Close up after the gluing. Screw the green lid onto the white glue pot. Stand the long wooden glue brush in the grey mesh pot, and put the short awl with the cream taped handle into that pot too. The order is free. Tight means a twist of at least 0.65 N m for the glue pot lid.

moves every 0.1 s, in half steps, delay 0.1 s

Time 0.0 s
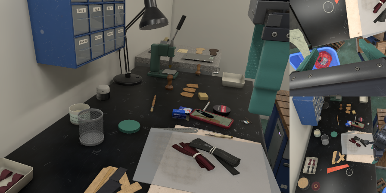C523 R534525317500600500535500594110e622420393

hold
R493506515501498502500
R480516538503496505500
R463532573503492509500
R447548605504488514500
R436558629506484516500
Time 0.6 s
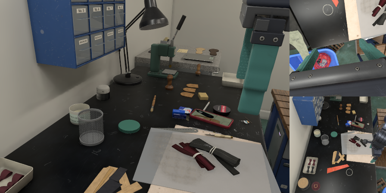C523 R532527322498600501534500594110e622420394

R432564640505482518500
R429564646506482521500
R428566647506482521500
R428566647504482520500
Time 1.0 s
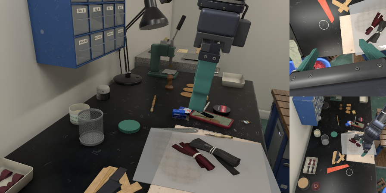C523 R521537343488599503525500597110e621418400

R428566647504482520500
R428566647504482522500
R429566646504482522500
R428566647502482521500
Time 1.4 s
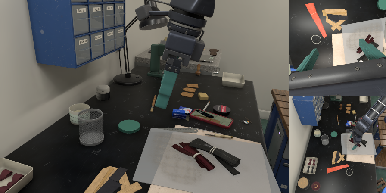C523 R510548366477597503515500599110e617419406

R428566647502482521500
R426564647502482521500
R428566647502482521500
R428566647502482521500
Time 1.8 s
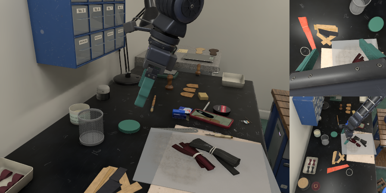C523 R498558389466594501505500600110e609421413

R428566647500482521500
R429566646500484521500
R429564644498484520500
R430562640498484520500
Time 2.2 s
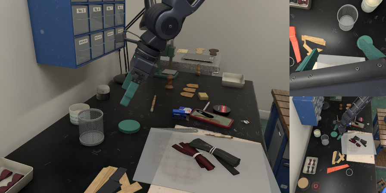C523 R488567409457590498496500600110e598426426

R432560640498484520500
R434560637498484520500
R434560635496484520500
R436558629497484518500
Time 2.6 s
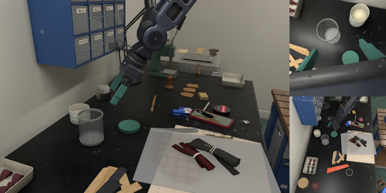C523 R475579434447584493486500599110e588434448

R445550613497486516500
R456536589498490514500
R475522555
R487510528498496506500
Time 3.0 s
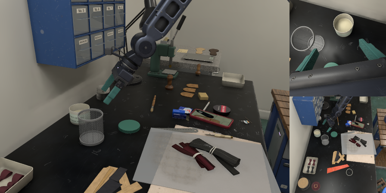C523 R466587453440579487478500598110e582446473

R498504508499498502500
R499500502
hold
hold
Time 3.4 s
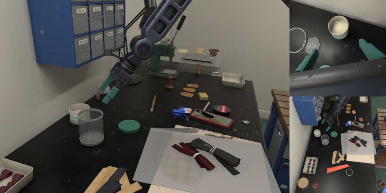C523 R465589456439578486477500597110e582448478

hold
R475514499498500508500
R451530498495500515495
R422550495495500524500
R406560494494500527494
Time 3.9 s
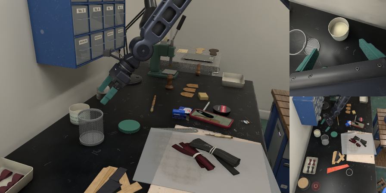C523 R463589456437577485477500597110e579451479

R405564490495500524500
R412562492496500520500
R428554489
R442546491
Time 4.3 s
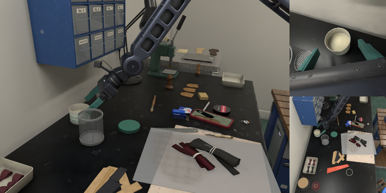C523 R447600454427567483477500597104e569464480

R462530493
hold
hold
R498500499500500500469
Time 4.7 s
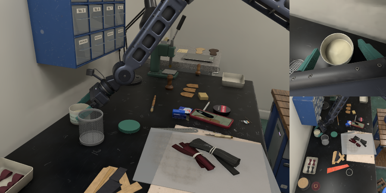C523 R440606453426565482477500597104e563472480

hold
hold
hold
hold
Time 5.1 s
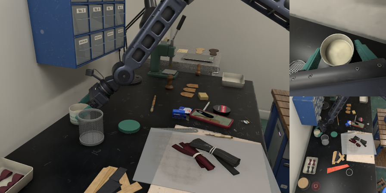C523 R440606453426565482477500597077e563472480

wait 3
R519486506
R544476513
R580474524
R611482534
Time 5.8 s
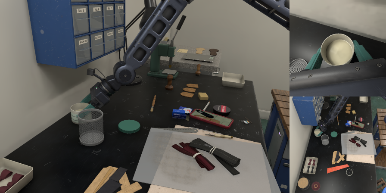C523 R442605454426565482477500597076e564471480

R631494542
R642498543
R644500544e565450547
R644500544
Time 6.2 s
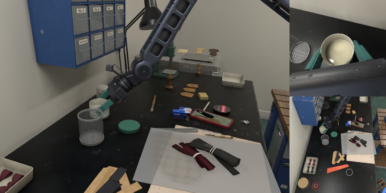C523 R460603460426564483477500597076e573461485

R644498544
R638500542
R615512535
R584522526
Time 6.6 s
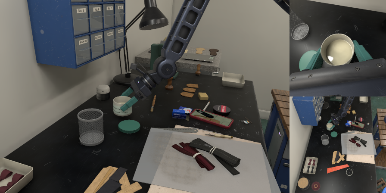C523 R483603467426564482477500597076e583454492

R548522515
R524516505500500500528
R508506502
hold
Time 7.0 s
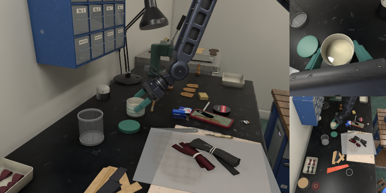C523 R493605470426564482477500597076e586453495

hold
hold
hold
hold
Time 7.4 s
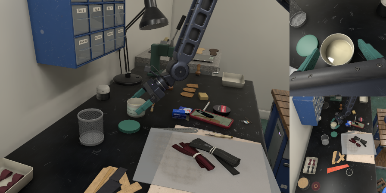C523 R494606470426564482477500597104e586454496

hold
R522478504
R542456506499500498500
R558428495503500484500
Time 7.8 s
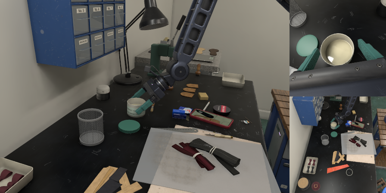C523 R494606470426564482477500597104e587453496

R556416475507496469504
R526432447514482454500
R496458432519468443500
R472484427524448440500
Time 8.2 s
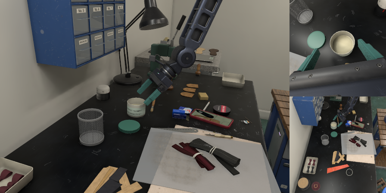C523 R502594467434574483474500597104e598440490

R468502434526424449500e486580607
R470512447527404460500e471616629
R473518452526390468500
R474522455529384473500
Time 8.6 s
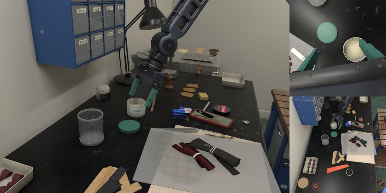C523 R498593456466591477442499582108e597448501

R476524455532382478500
R476526455534382483500
R478528456536384490500
R477526458537392496500e426542448
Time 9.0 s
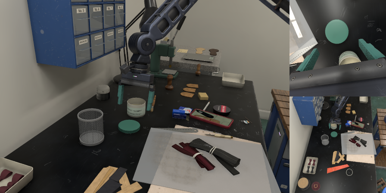C523 R494597449493598480405499531108e587465509

R480522463534408500500e440526448
R485516473525430501500
R491508483514458502500
hold
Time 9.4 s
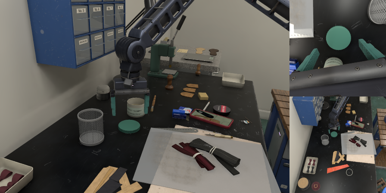C523 R491601443501600497403500477108e576471502

R499502498502492501500
hold
R500500500
R500502500500500500496
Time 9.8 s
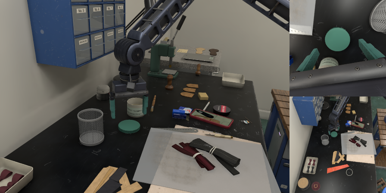C523 R490601442500600500405500468108e575471501

R501522498
R501550498500500500494
R501570498
R501572498
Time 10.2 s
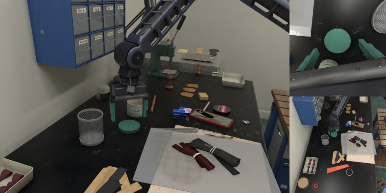C523 R490606442500600500405500468102e574473500

R501552498
hold
R500510500
R500502500500500500460
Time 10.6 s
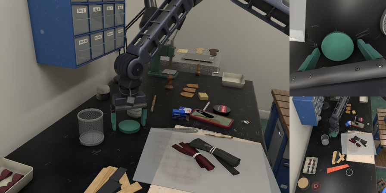C523 R490614442500600500405500468102e570477500

R500500500500500500460
R500500500500500500460
R500500500500502500490
R500500500500502500490
R500500500500500500490
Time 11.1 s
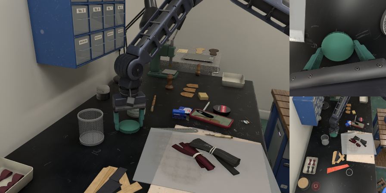C523 R490614442500600500405500468082e570478499

hold
hold
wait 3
R500470500
R501438502502500501500e525464506
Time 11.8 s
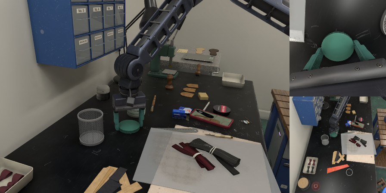C523 R490614442500600500405500468082e570478499

R506394516504500501500e548434506
R514370538510500503500e565414505
R527382575517500505500
R538410608525500508500
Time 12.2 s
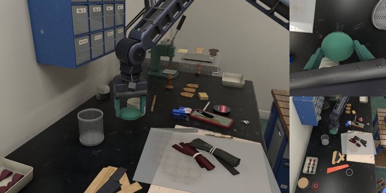C523 R491598445499600503405500468082e576470500

R542450617527500508500
R538474603523500507500
R523490568515500505500
R514496538
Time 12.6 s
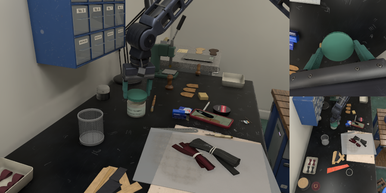C523 R497590462495599515405500468082e587456500

hold
R501500502502500501500
R500500500e501504504
hold
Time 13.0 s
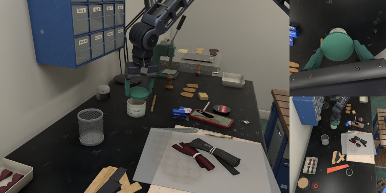C523 R498589465494598518405500468082e589453499

hold
hold
R498520508
R496540513
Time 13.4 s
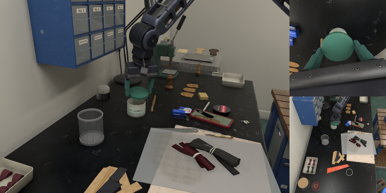C523 R498589465494598518405500468082e589454500

R494556519
R494556519
R494542519
R494524519
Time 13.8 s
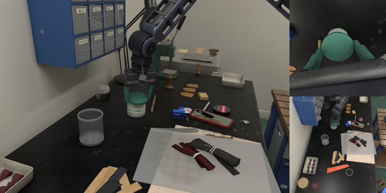C523 R498596467494598518405500468082e586458501

R494508519
R495502517498500499500
R496502513490500497500
R498506508481500494500
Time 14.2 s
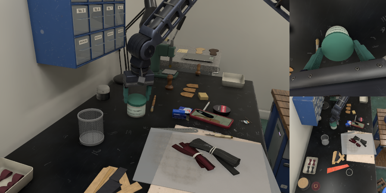C523 R497599471494598518405500468082e585460502

R499508504473500492500
R499510504469500491500
R499510502477500493500
R500512500
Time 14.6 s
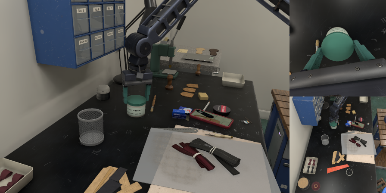C523 R496601471499600504405500468082e587465510

R500510500494500498500
hold
hold
hold
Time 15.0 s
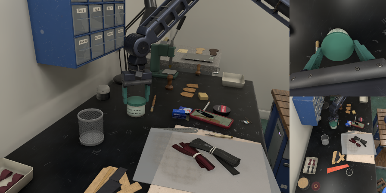C523 R496601472500600500405500468082e588469514

R501510498500524500500e497502497
R502512499500550500500
R502514499500588500500
R502516499500616500500
R502518499500636500500
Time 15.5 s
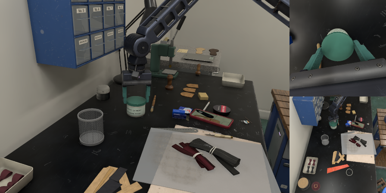C523 R496601472500600500402500482082e587467512

R502518499500644500500e478462435
R502518499500648500500e477464432
R502518499500648500500e477468430
R503518497500648500500e475468423
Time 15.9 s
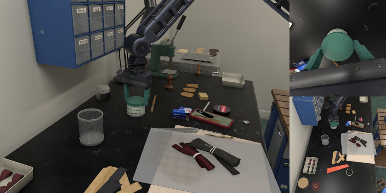C523 R496602471500600500414500550082e585460502

R503518497500648500500e474470421
R503518497500650500500e474474421
R503518497500650500500e474478421
R503518497498650499500e474480421
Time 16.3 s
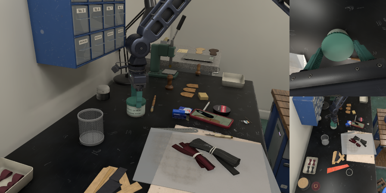C523 R496602471500600500486500599082e582454490

R503518497498648499500e474484419
R501518496498648499500e474486419
R501518496498648499500e474490421
R501518498498648499500e474494421
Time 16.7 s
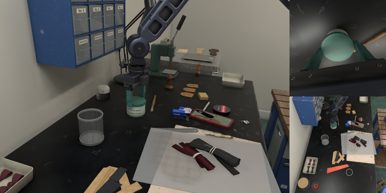C523 R496602471500600500562500579082e580450478

R501518498500650500500e476496422
R501518498500650500500
R501518498500650500500
R501516498500648500500
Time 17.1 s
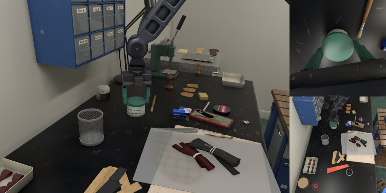C523 R496602471500600500599500510082e577448466

R501516498500644500500
R501516498500628500500
R501514498500604500500
R500508500500568500500e489506467
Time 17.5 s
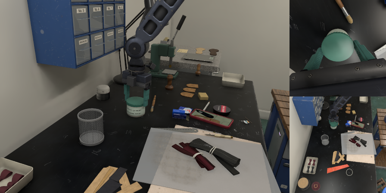C523 R496602471500600500578500438082e574447453

R500502500500536500510e496502486
R500500500
hold
hold
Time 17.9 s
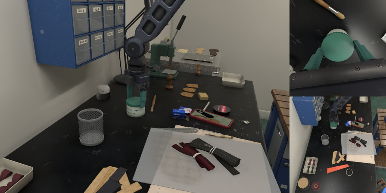C523 R496602471500600500557500418082e573447449

hold
hold
R500496500
R502480501
R502464501500500500466
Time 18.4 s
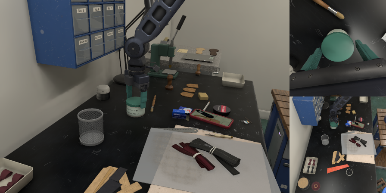C523 R496602471500600500557500418092e573447449

R502464501
hold
hold
hold
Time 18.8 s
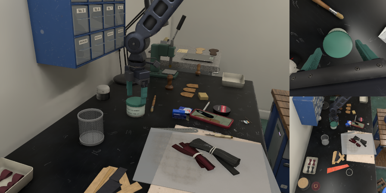C523 R496598471500600500557500418082e576445448

hold
R500502500
R500510500
R500518500
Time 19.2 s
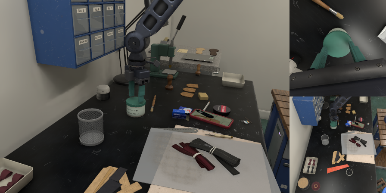C523 R496598471500600500557500418058e576445448

R500526500
R502528501
R502530499500506500500
R504538499500512500500
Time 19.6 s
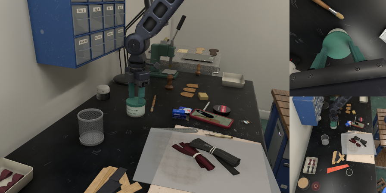C523 R496599471500600500557500418058e575446448

R504540499500520500500
R504544499501524498500
R504544499501526498500
R504544499501526498500
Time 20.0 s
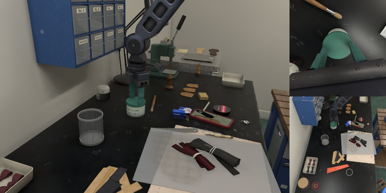C523 R496599471500600500549500413058e574446447

hold
hold
hold
hold
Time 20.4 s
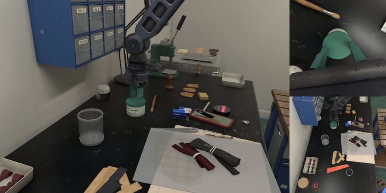C523 R496599471500600500542500409058e574446445

R504546499500516500500
R504548499500528500500
R506550500501538498500
R507554498501542498500
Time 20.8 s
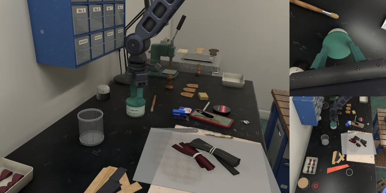C523 R496599471499600500535500406058e574446445

R507556498501542498500e471530487
R507558498501542498500
R507560498501542498500
R507564496501542498500
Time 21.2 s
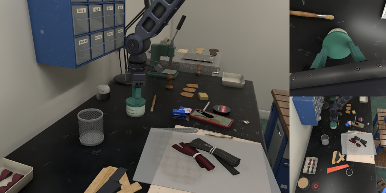C523 R496600472499600500518500402058e573447442

R498502501500496500500
hold
hold
hold
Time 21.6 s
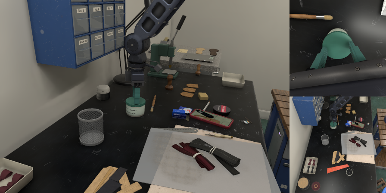C523 R496599472499600500514500401058e573447441

hold
R502478499
R512454493500502500497
R545446474499506498500
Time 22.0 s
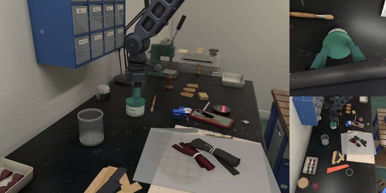C523 R496598472499600500515500401058e573446441

R585456455500510494495
R618480435498512491500e559444464
R635498426499512489497e557448463
R642512424497514489500
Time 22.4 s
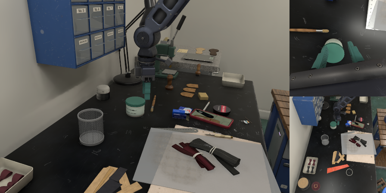C523 R509592465502600499510499400049e581438437

R645518421497514489497
R645520421497514489500
R645518421497514489497e543470448
R647520421497514489500e542474446
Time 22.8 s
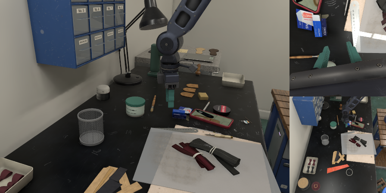C523 R532595452508600498502498400043e590431431

R647518421497516489497e539478434
R647520421495516488500e538480443
R645518421495514488497e536480457
R645518423495514488500e533484460
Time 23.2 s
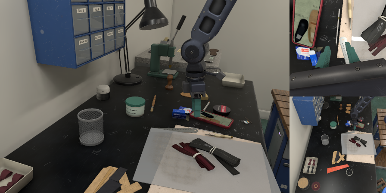C523 R555598440513599495494496400037e596427422

R638518425497512489500e531486459
R620516436497512491500e525490466
R595512449498510493500
R560508468497506495500
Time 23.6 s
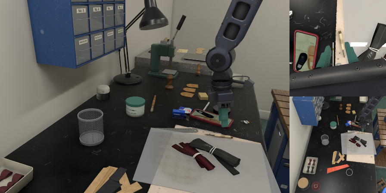C523 R574600430518598493487495401038e602425416

hold
hold
hold
hold
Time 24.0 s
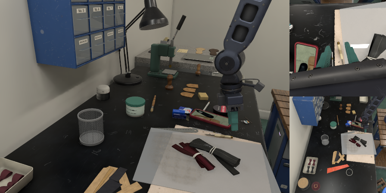C523 R581602426519598491485494401038e603424414

R501522498500500500484
R501546496500500500481
R502562494
R500560494
R499542496
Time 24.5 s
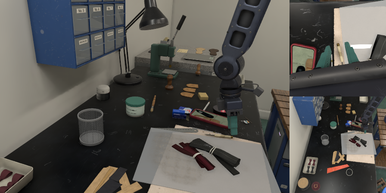C523 R582607425520598491485494401032e597428415

hold
hold
R500502500500500500489
hold
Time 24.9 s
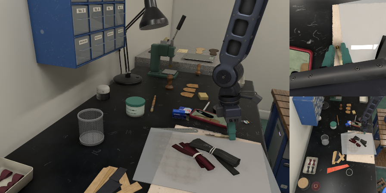C523 R581612425520598491485494401018e592432416

hold
hold
hold
R499476502502496501500
R493446502502490501500
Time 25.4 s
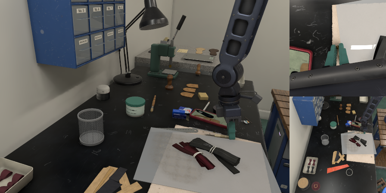C523 R581612424520598491484494401009e592432416

R476416503501466502500
R455404505503440505500
R435420507504412507500
R422446508503396509500
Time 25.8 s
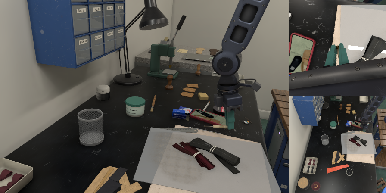C523 R578602425519598494499494400009e603425412

R414470507503388509500e515492498
R412480509503384511500
R410484508503384509500
R408486508503384509500
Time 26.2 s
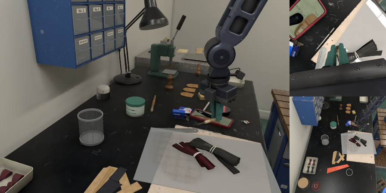C523 R564594426513599507561498421009e608422411

R406488507508384509500
R403488508510384509500
R402488506513384512500
R400490507514384515500
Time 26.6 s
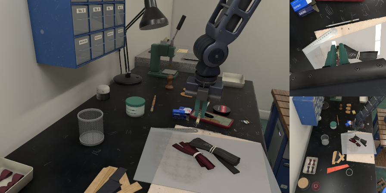C523 R549592427501599515596503473009e606423411

R398490507516386522500
R396492506518388524500
R392488505517392528500
R387482501516394530500
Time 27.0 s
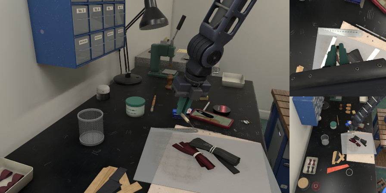C523 R535591429482597518595512528009e605424411

R377470498520396531500
R368460494524398532500
R359444489529402536500e486518456
R354432485533408537500e488524436
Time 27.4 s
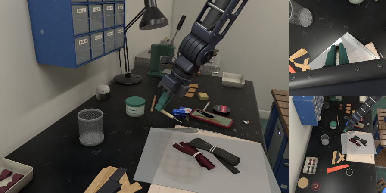C523 R516587428458590511561519577009e602426410

R356420479536418540500e492530410
R361416477535430542500e493536398
R380420476532444539500e494536404
R406434480526458533500e495534421
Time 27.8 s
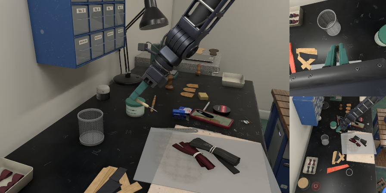C523 R491575425436577500511509599009e600430400

R441454486516474522500
R468476495509488513500
R488490498
hold
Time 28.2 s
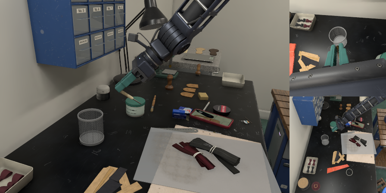C523 R482568423428569497496500600009e600433391

hold
hold
R490496499499500518500
R478492497497498537500
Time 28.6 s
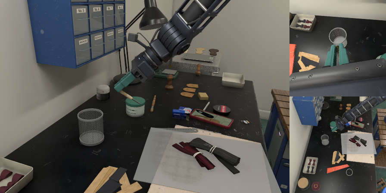C523 R481568423427568497495500600009e599434389

R462486493496496561500
R451480498498498577500e445632364
R434476497497498585500e427654375
R421478499498500583500e415662401
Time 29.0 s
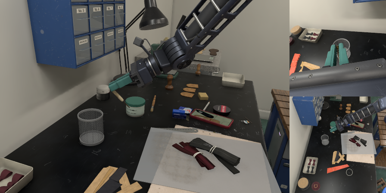C523 R475566422410543494494501600009e595446374

R416492500499500565500e420640440
R421510499500500542500e430612468
R437534500e443586487
R455558497498500506500e454572494
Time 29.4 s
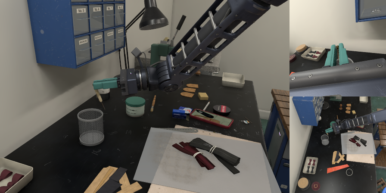C523 R464564422401513494493500600009e583468362

R471582500500500494500e459564498
R478596497500500485500e462556501
R479600500501500475500e468542509
R477594499500500471500e472526517
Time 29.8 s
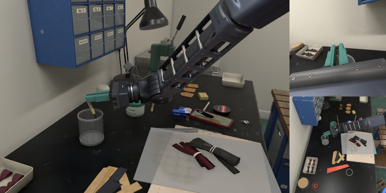C523 R457577421401514493493500600009e576479361

R477576499502500467500e478508523
R478558497501500469505e486496525
R484536499503500476500
hold
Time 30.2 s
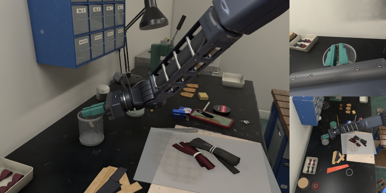C523 R454589421404528493493500600009e572482364

hold
hold
R500500500
hold
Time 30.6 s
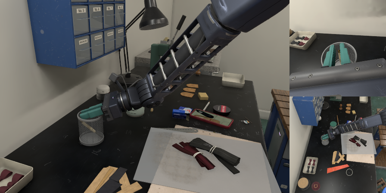C523 R452591421406534494493500600014e571481365

hold
R527488502
R557476505498500499504
R595462512499500498500e544438494
R618458525500498494522e549424502
R627466555500496485500e539416531
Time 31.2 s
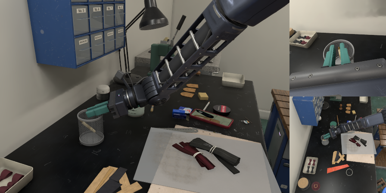C523 R459588422406535494493500600014e574476365

R626482588501492475540e520414567
R615500616504490466521e500418596
R607512635505486457524e489428614
R603518644505486456500e482438622
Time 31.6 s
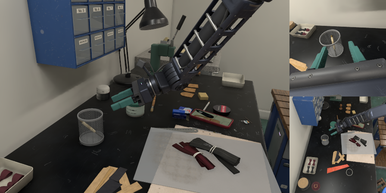C523 R479584433411544491490500600057e579463372

R602520648506486454522e482448622
R600520647508486454500e482456616
R596520644510486455511e483468606
R583516626508488461500e484480587
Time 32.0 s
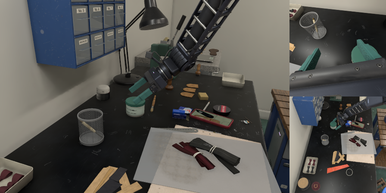C523 R494587455425564487483500598099e576454391

R568514600505492468500e487490565
R544508563504494480500
hold
R509502513
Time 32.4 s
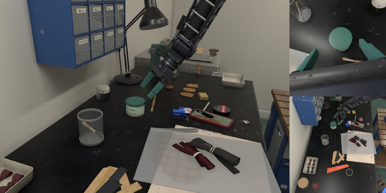C523 R506590473438577485477500597110e574452402

R503500505501500498500
hold
hold
hold
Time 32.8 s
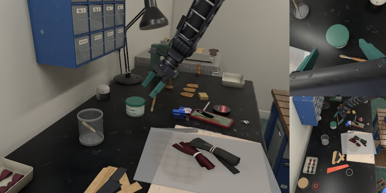C523 R507590474440579485476500597110e573452403

R480518496496500513497
R461536492494500527495
R443554489491500535500e436578512
R436558489495500532500e433586507
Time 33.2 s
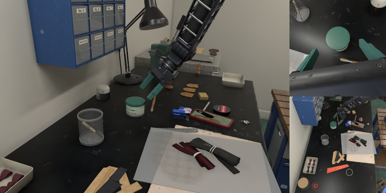C523 R504593473434574484476500597110e571454404

R441554488496500522500e445576502
R448546491
R465532491498500506500
hold
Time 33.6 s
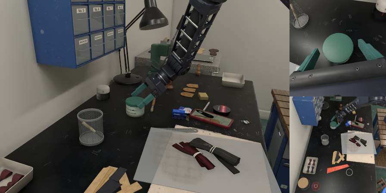C523 R495601472426565482476500597105e562466405

hold
R498502499499500502471
hold
hold
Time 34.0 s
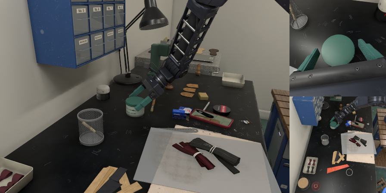C523 R493603471426564482476500597105e560469405

R500498500
hold
hold
hold
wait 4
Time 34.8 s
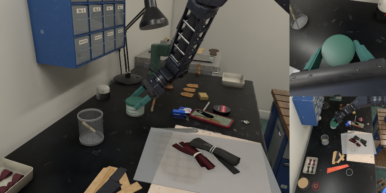C523 R493603471425564482476500597081e560469405

R500496500
hold
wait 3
R483486493
R464476487
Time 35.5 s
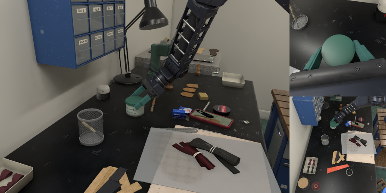C523 R493603471425564482476500597081e560469405

R428476474e510492482
R402484466e503508478
R381494458e492520477
R373496457e489526482
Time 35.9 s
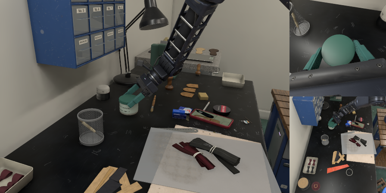C523 R484600468425564482476500597081e561468404

R369498456e486530485
R368498454e485532489
R370498454e481536492
R375500456e480538496
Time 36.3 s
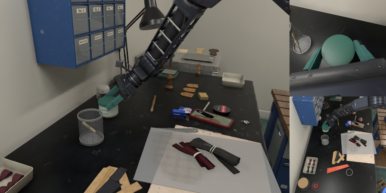C523 R464599461426564482476500597081e559472401

R398510465e478540497
R425522473
R458522485
R481514494500502500523
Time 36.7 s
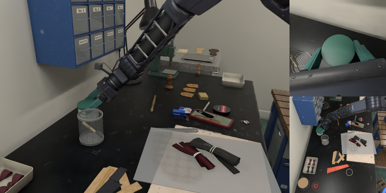C523 R446601455426564482476500597081e556479401

hold
hold
hold
R500498500
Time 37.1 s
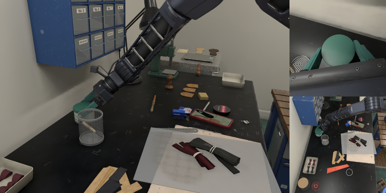C523 R444603454425564482477500597082e555481401

hold
hold
hold
R521480506
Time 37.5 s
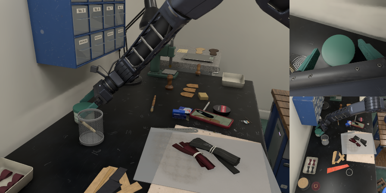C523 R444603454425564482477500597104e555481401

R545458511500498500496
R578436524501496496500e539426501
R605432534502494492482e548414506
R627454549506486481500e544422520
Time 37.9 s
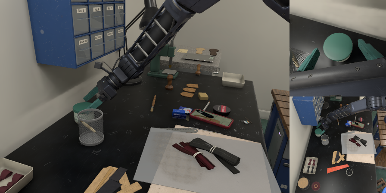C523 R447599455425564482477500597104e558475401

R642484562510474467486e529438534
R646510571517462451500e515464534
R645522573525450439492e502488520
R632524569536440429500e491518489
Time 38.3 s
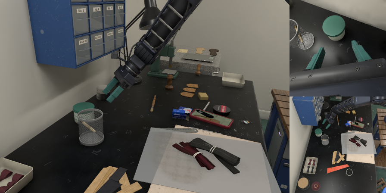C523 R470593464438575478466499594073e563464405

R617522563548434425492e483546453
R602520556559430424500e481570417
R594518554568428427491e484590388
R589516550575428433500
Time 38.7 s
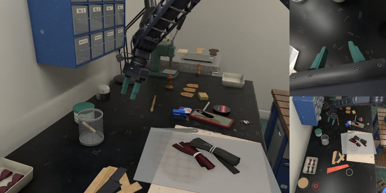C523 R487596473472594480440499580057e562468400

R587516549581428439492
R586516547587428449500
R583514544588430458496
R572510539580438470500
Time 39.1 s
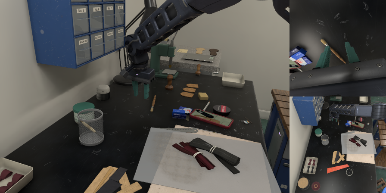C523 R504600482510597522411499546040e562484379

R557506532567448479500
R537502522545464489500
hold
hold
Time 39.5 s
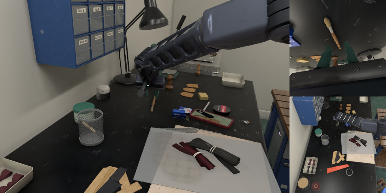C523 R514601488510580559401500517036e568502356

R502500501504498499500
hold
R500500500
R500512500500500500491
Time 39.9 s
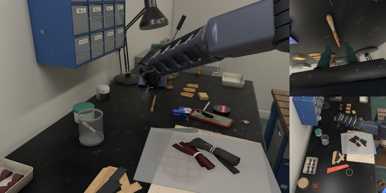C523 R515601488508577563401500513036e569505353

R502536501500502500500
R504558501500504500488
R504568501
R502560501
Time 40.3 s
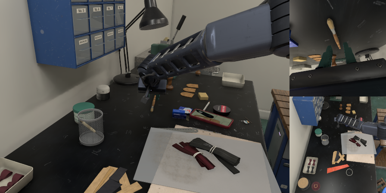C523 R515605488509577563401500514023e568508354

R501540498
hold
hold
R500502500500500500484
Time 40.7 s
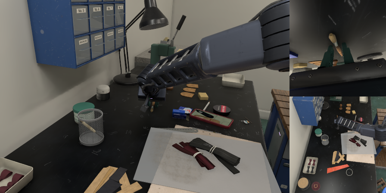C523 R515613488510577564401500515024e567513354

hold
hold
hold
hold
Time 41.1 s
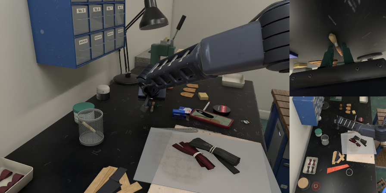C523 R515613488510576564401500515024e567513354

hold
hold
hold
R498476499e503478503
R494448494498504501500
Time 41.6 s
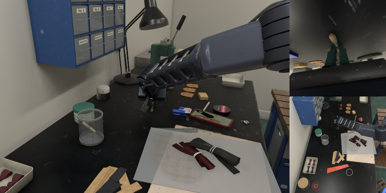C523 R515613488510577564401500515009e567513354

R482410476489514503500
R466390452479526506500
R445392425465542510500
R432404402458554514500e502412542
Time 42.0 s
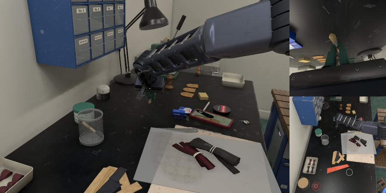C523 R512600484513581558403499523009e569505354

R419418388452564521500
R414426378451568525500
R412430377451570531500
R411432375454570536500
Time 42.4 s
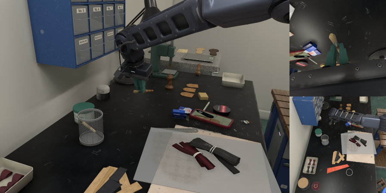C523 R501588469518592534414498550009e569492360

R411434373456570541500
R411434375461570545500
R411434375465570548500
R409434374470570550500
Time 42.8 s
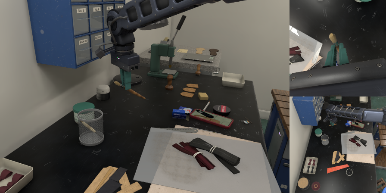C523 R486576447503600504443498582009e572481364

R411434375476568553500
R413438380482566553500
R427446394485558548500e564492434
R443458418491546537500
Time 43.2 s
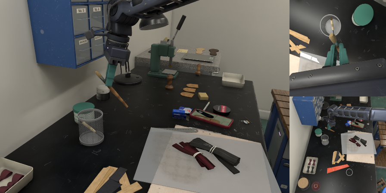C523 R472566428475597496477498597009e581474359

R465472450494530525500
R481486473
hold
hold
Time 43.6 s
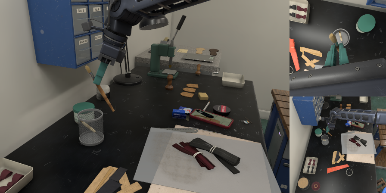C523 R466562419461592498493500600009e588474351

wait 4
R500502500
hold
hold
R475492499502498515500
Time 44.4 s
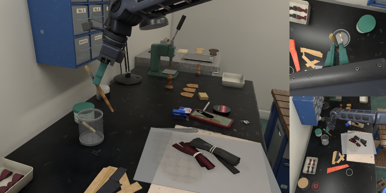C523 R466562419461592498494500600009e588474351

R454490494503498530500
R445506488504498543500
R458536481506498550500e514516475
R481572480508498548500e516542455
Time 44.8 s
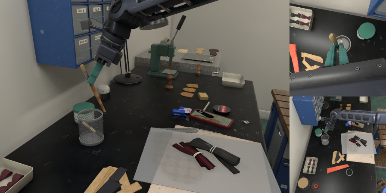C523 R461561418450587498493498600009e588474350

R503596478511498545500e516580432
R516602482513498539500e516606421
R520592489513498533500e514622421
R519574493511498526500e513618431
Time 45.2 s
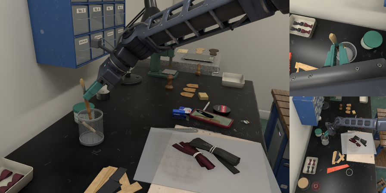C523 R458572415432573501492492599009e590484342

R513558498509500519513e510602445
R509536497
hold
R502506499501500502500
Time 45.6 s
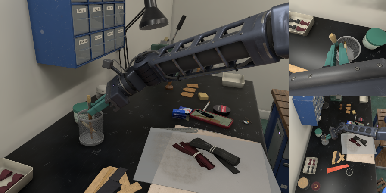C523 R461584414422562504494485599009e592500333

hold
hold
hold
hold
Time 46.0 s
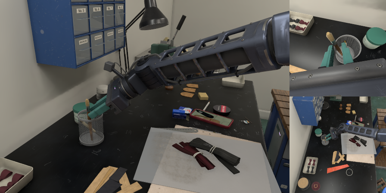C523 R462585414421562505494484599022e592502332

hold
R517486499500500500506
R536472498498500499522e526470491
R566454495495500494500e544436492
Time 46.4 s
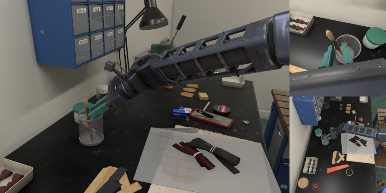C523 R463584414421562505494484599022e593501332

R587444495491500489540e556404502
R604438494487502481500e562364523
R608440495480502475515e560342543
R600450495481502473500e553350554
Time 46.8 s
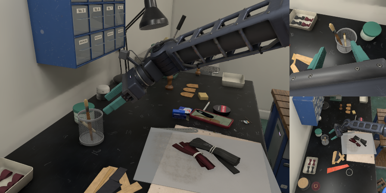C523 R476576413425566502493490599077e600489331

R581464495482500476500e541378552
R553478497488500484500e524422537
Re512460522
R511496499497500495500
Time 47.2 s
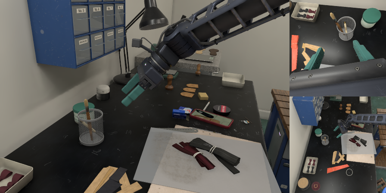C523 R488570412433574496493499600080e608468339

R502498501
hold
hold
hold
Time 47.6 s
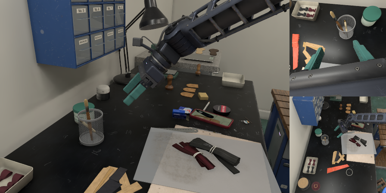C523 R489570412434575495493500600080e608466340

hold
hold
hold
hold
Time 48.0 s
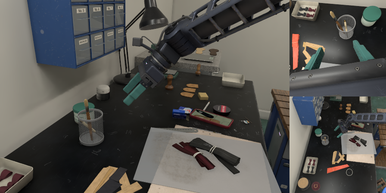C523 R489570412434575495493500600080e608466340

hold
hold
hold
hold
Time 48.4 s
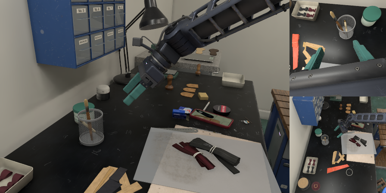C523 R489570412434575495493500600080e608466340

done
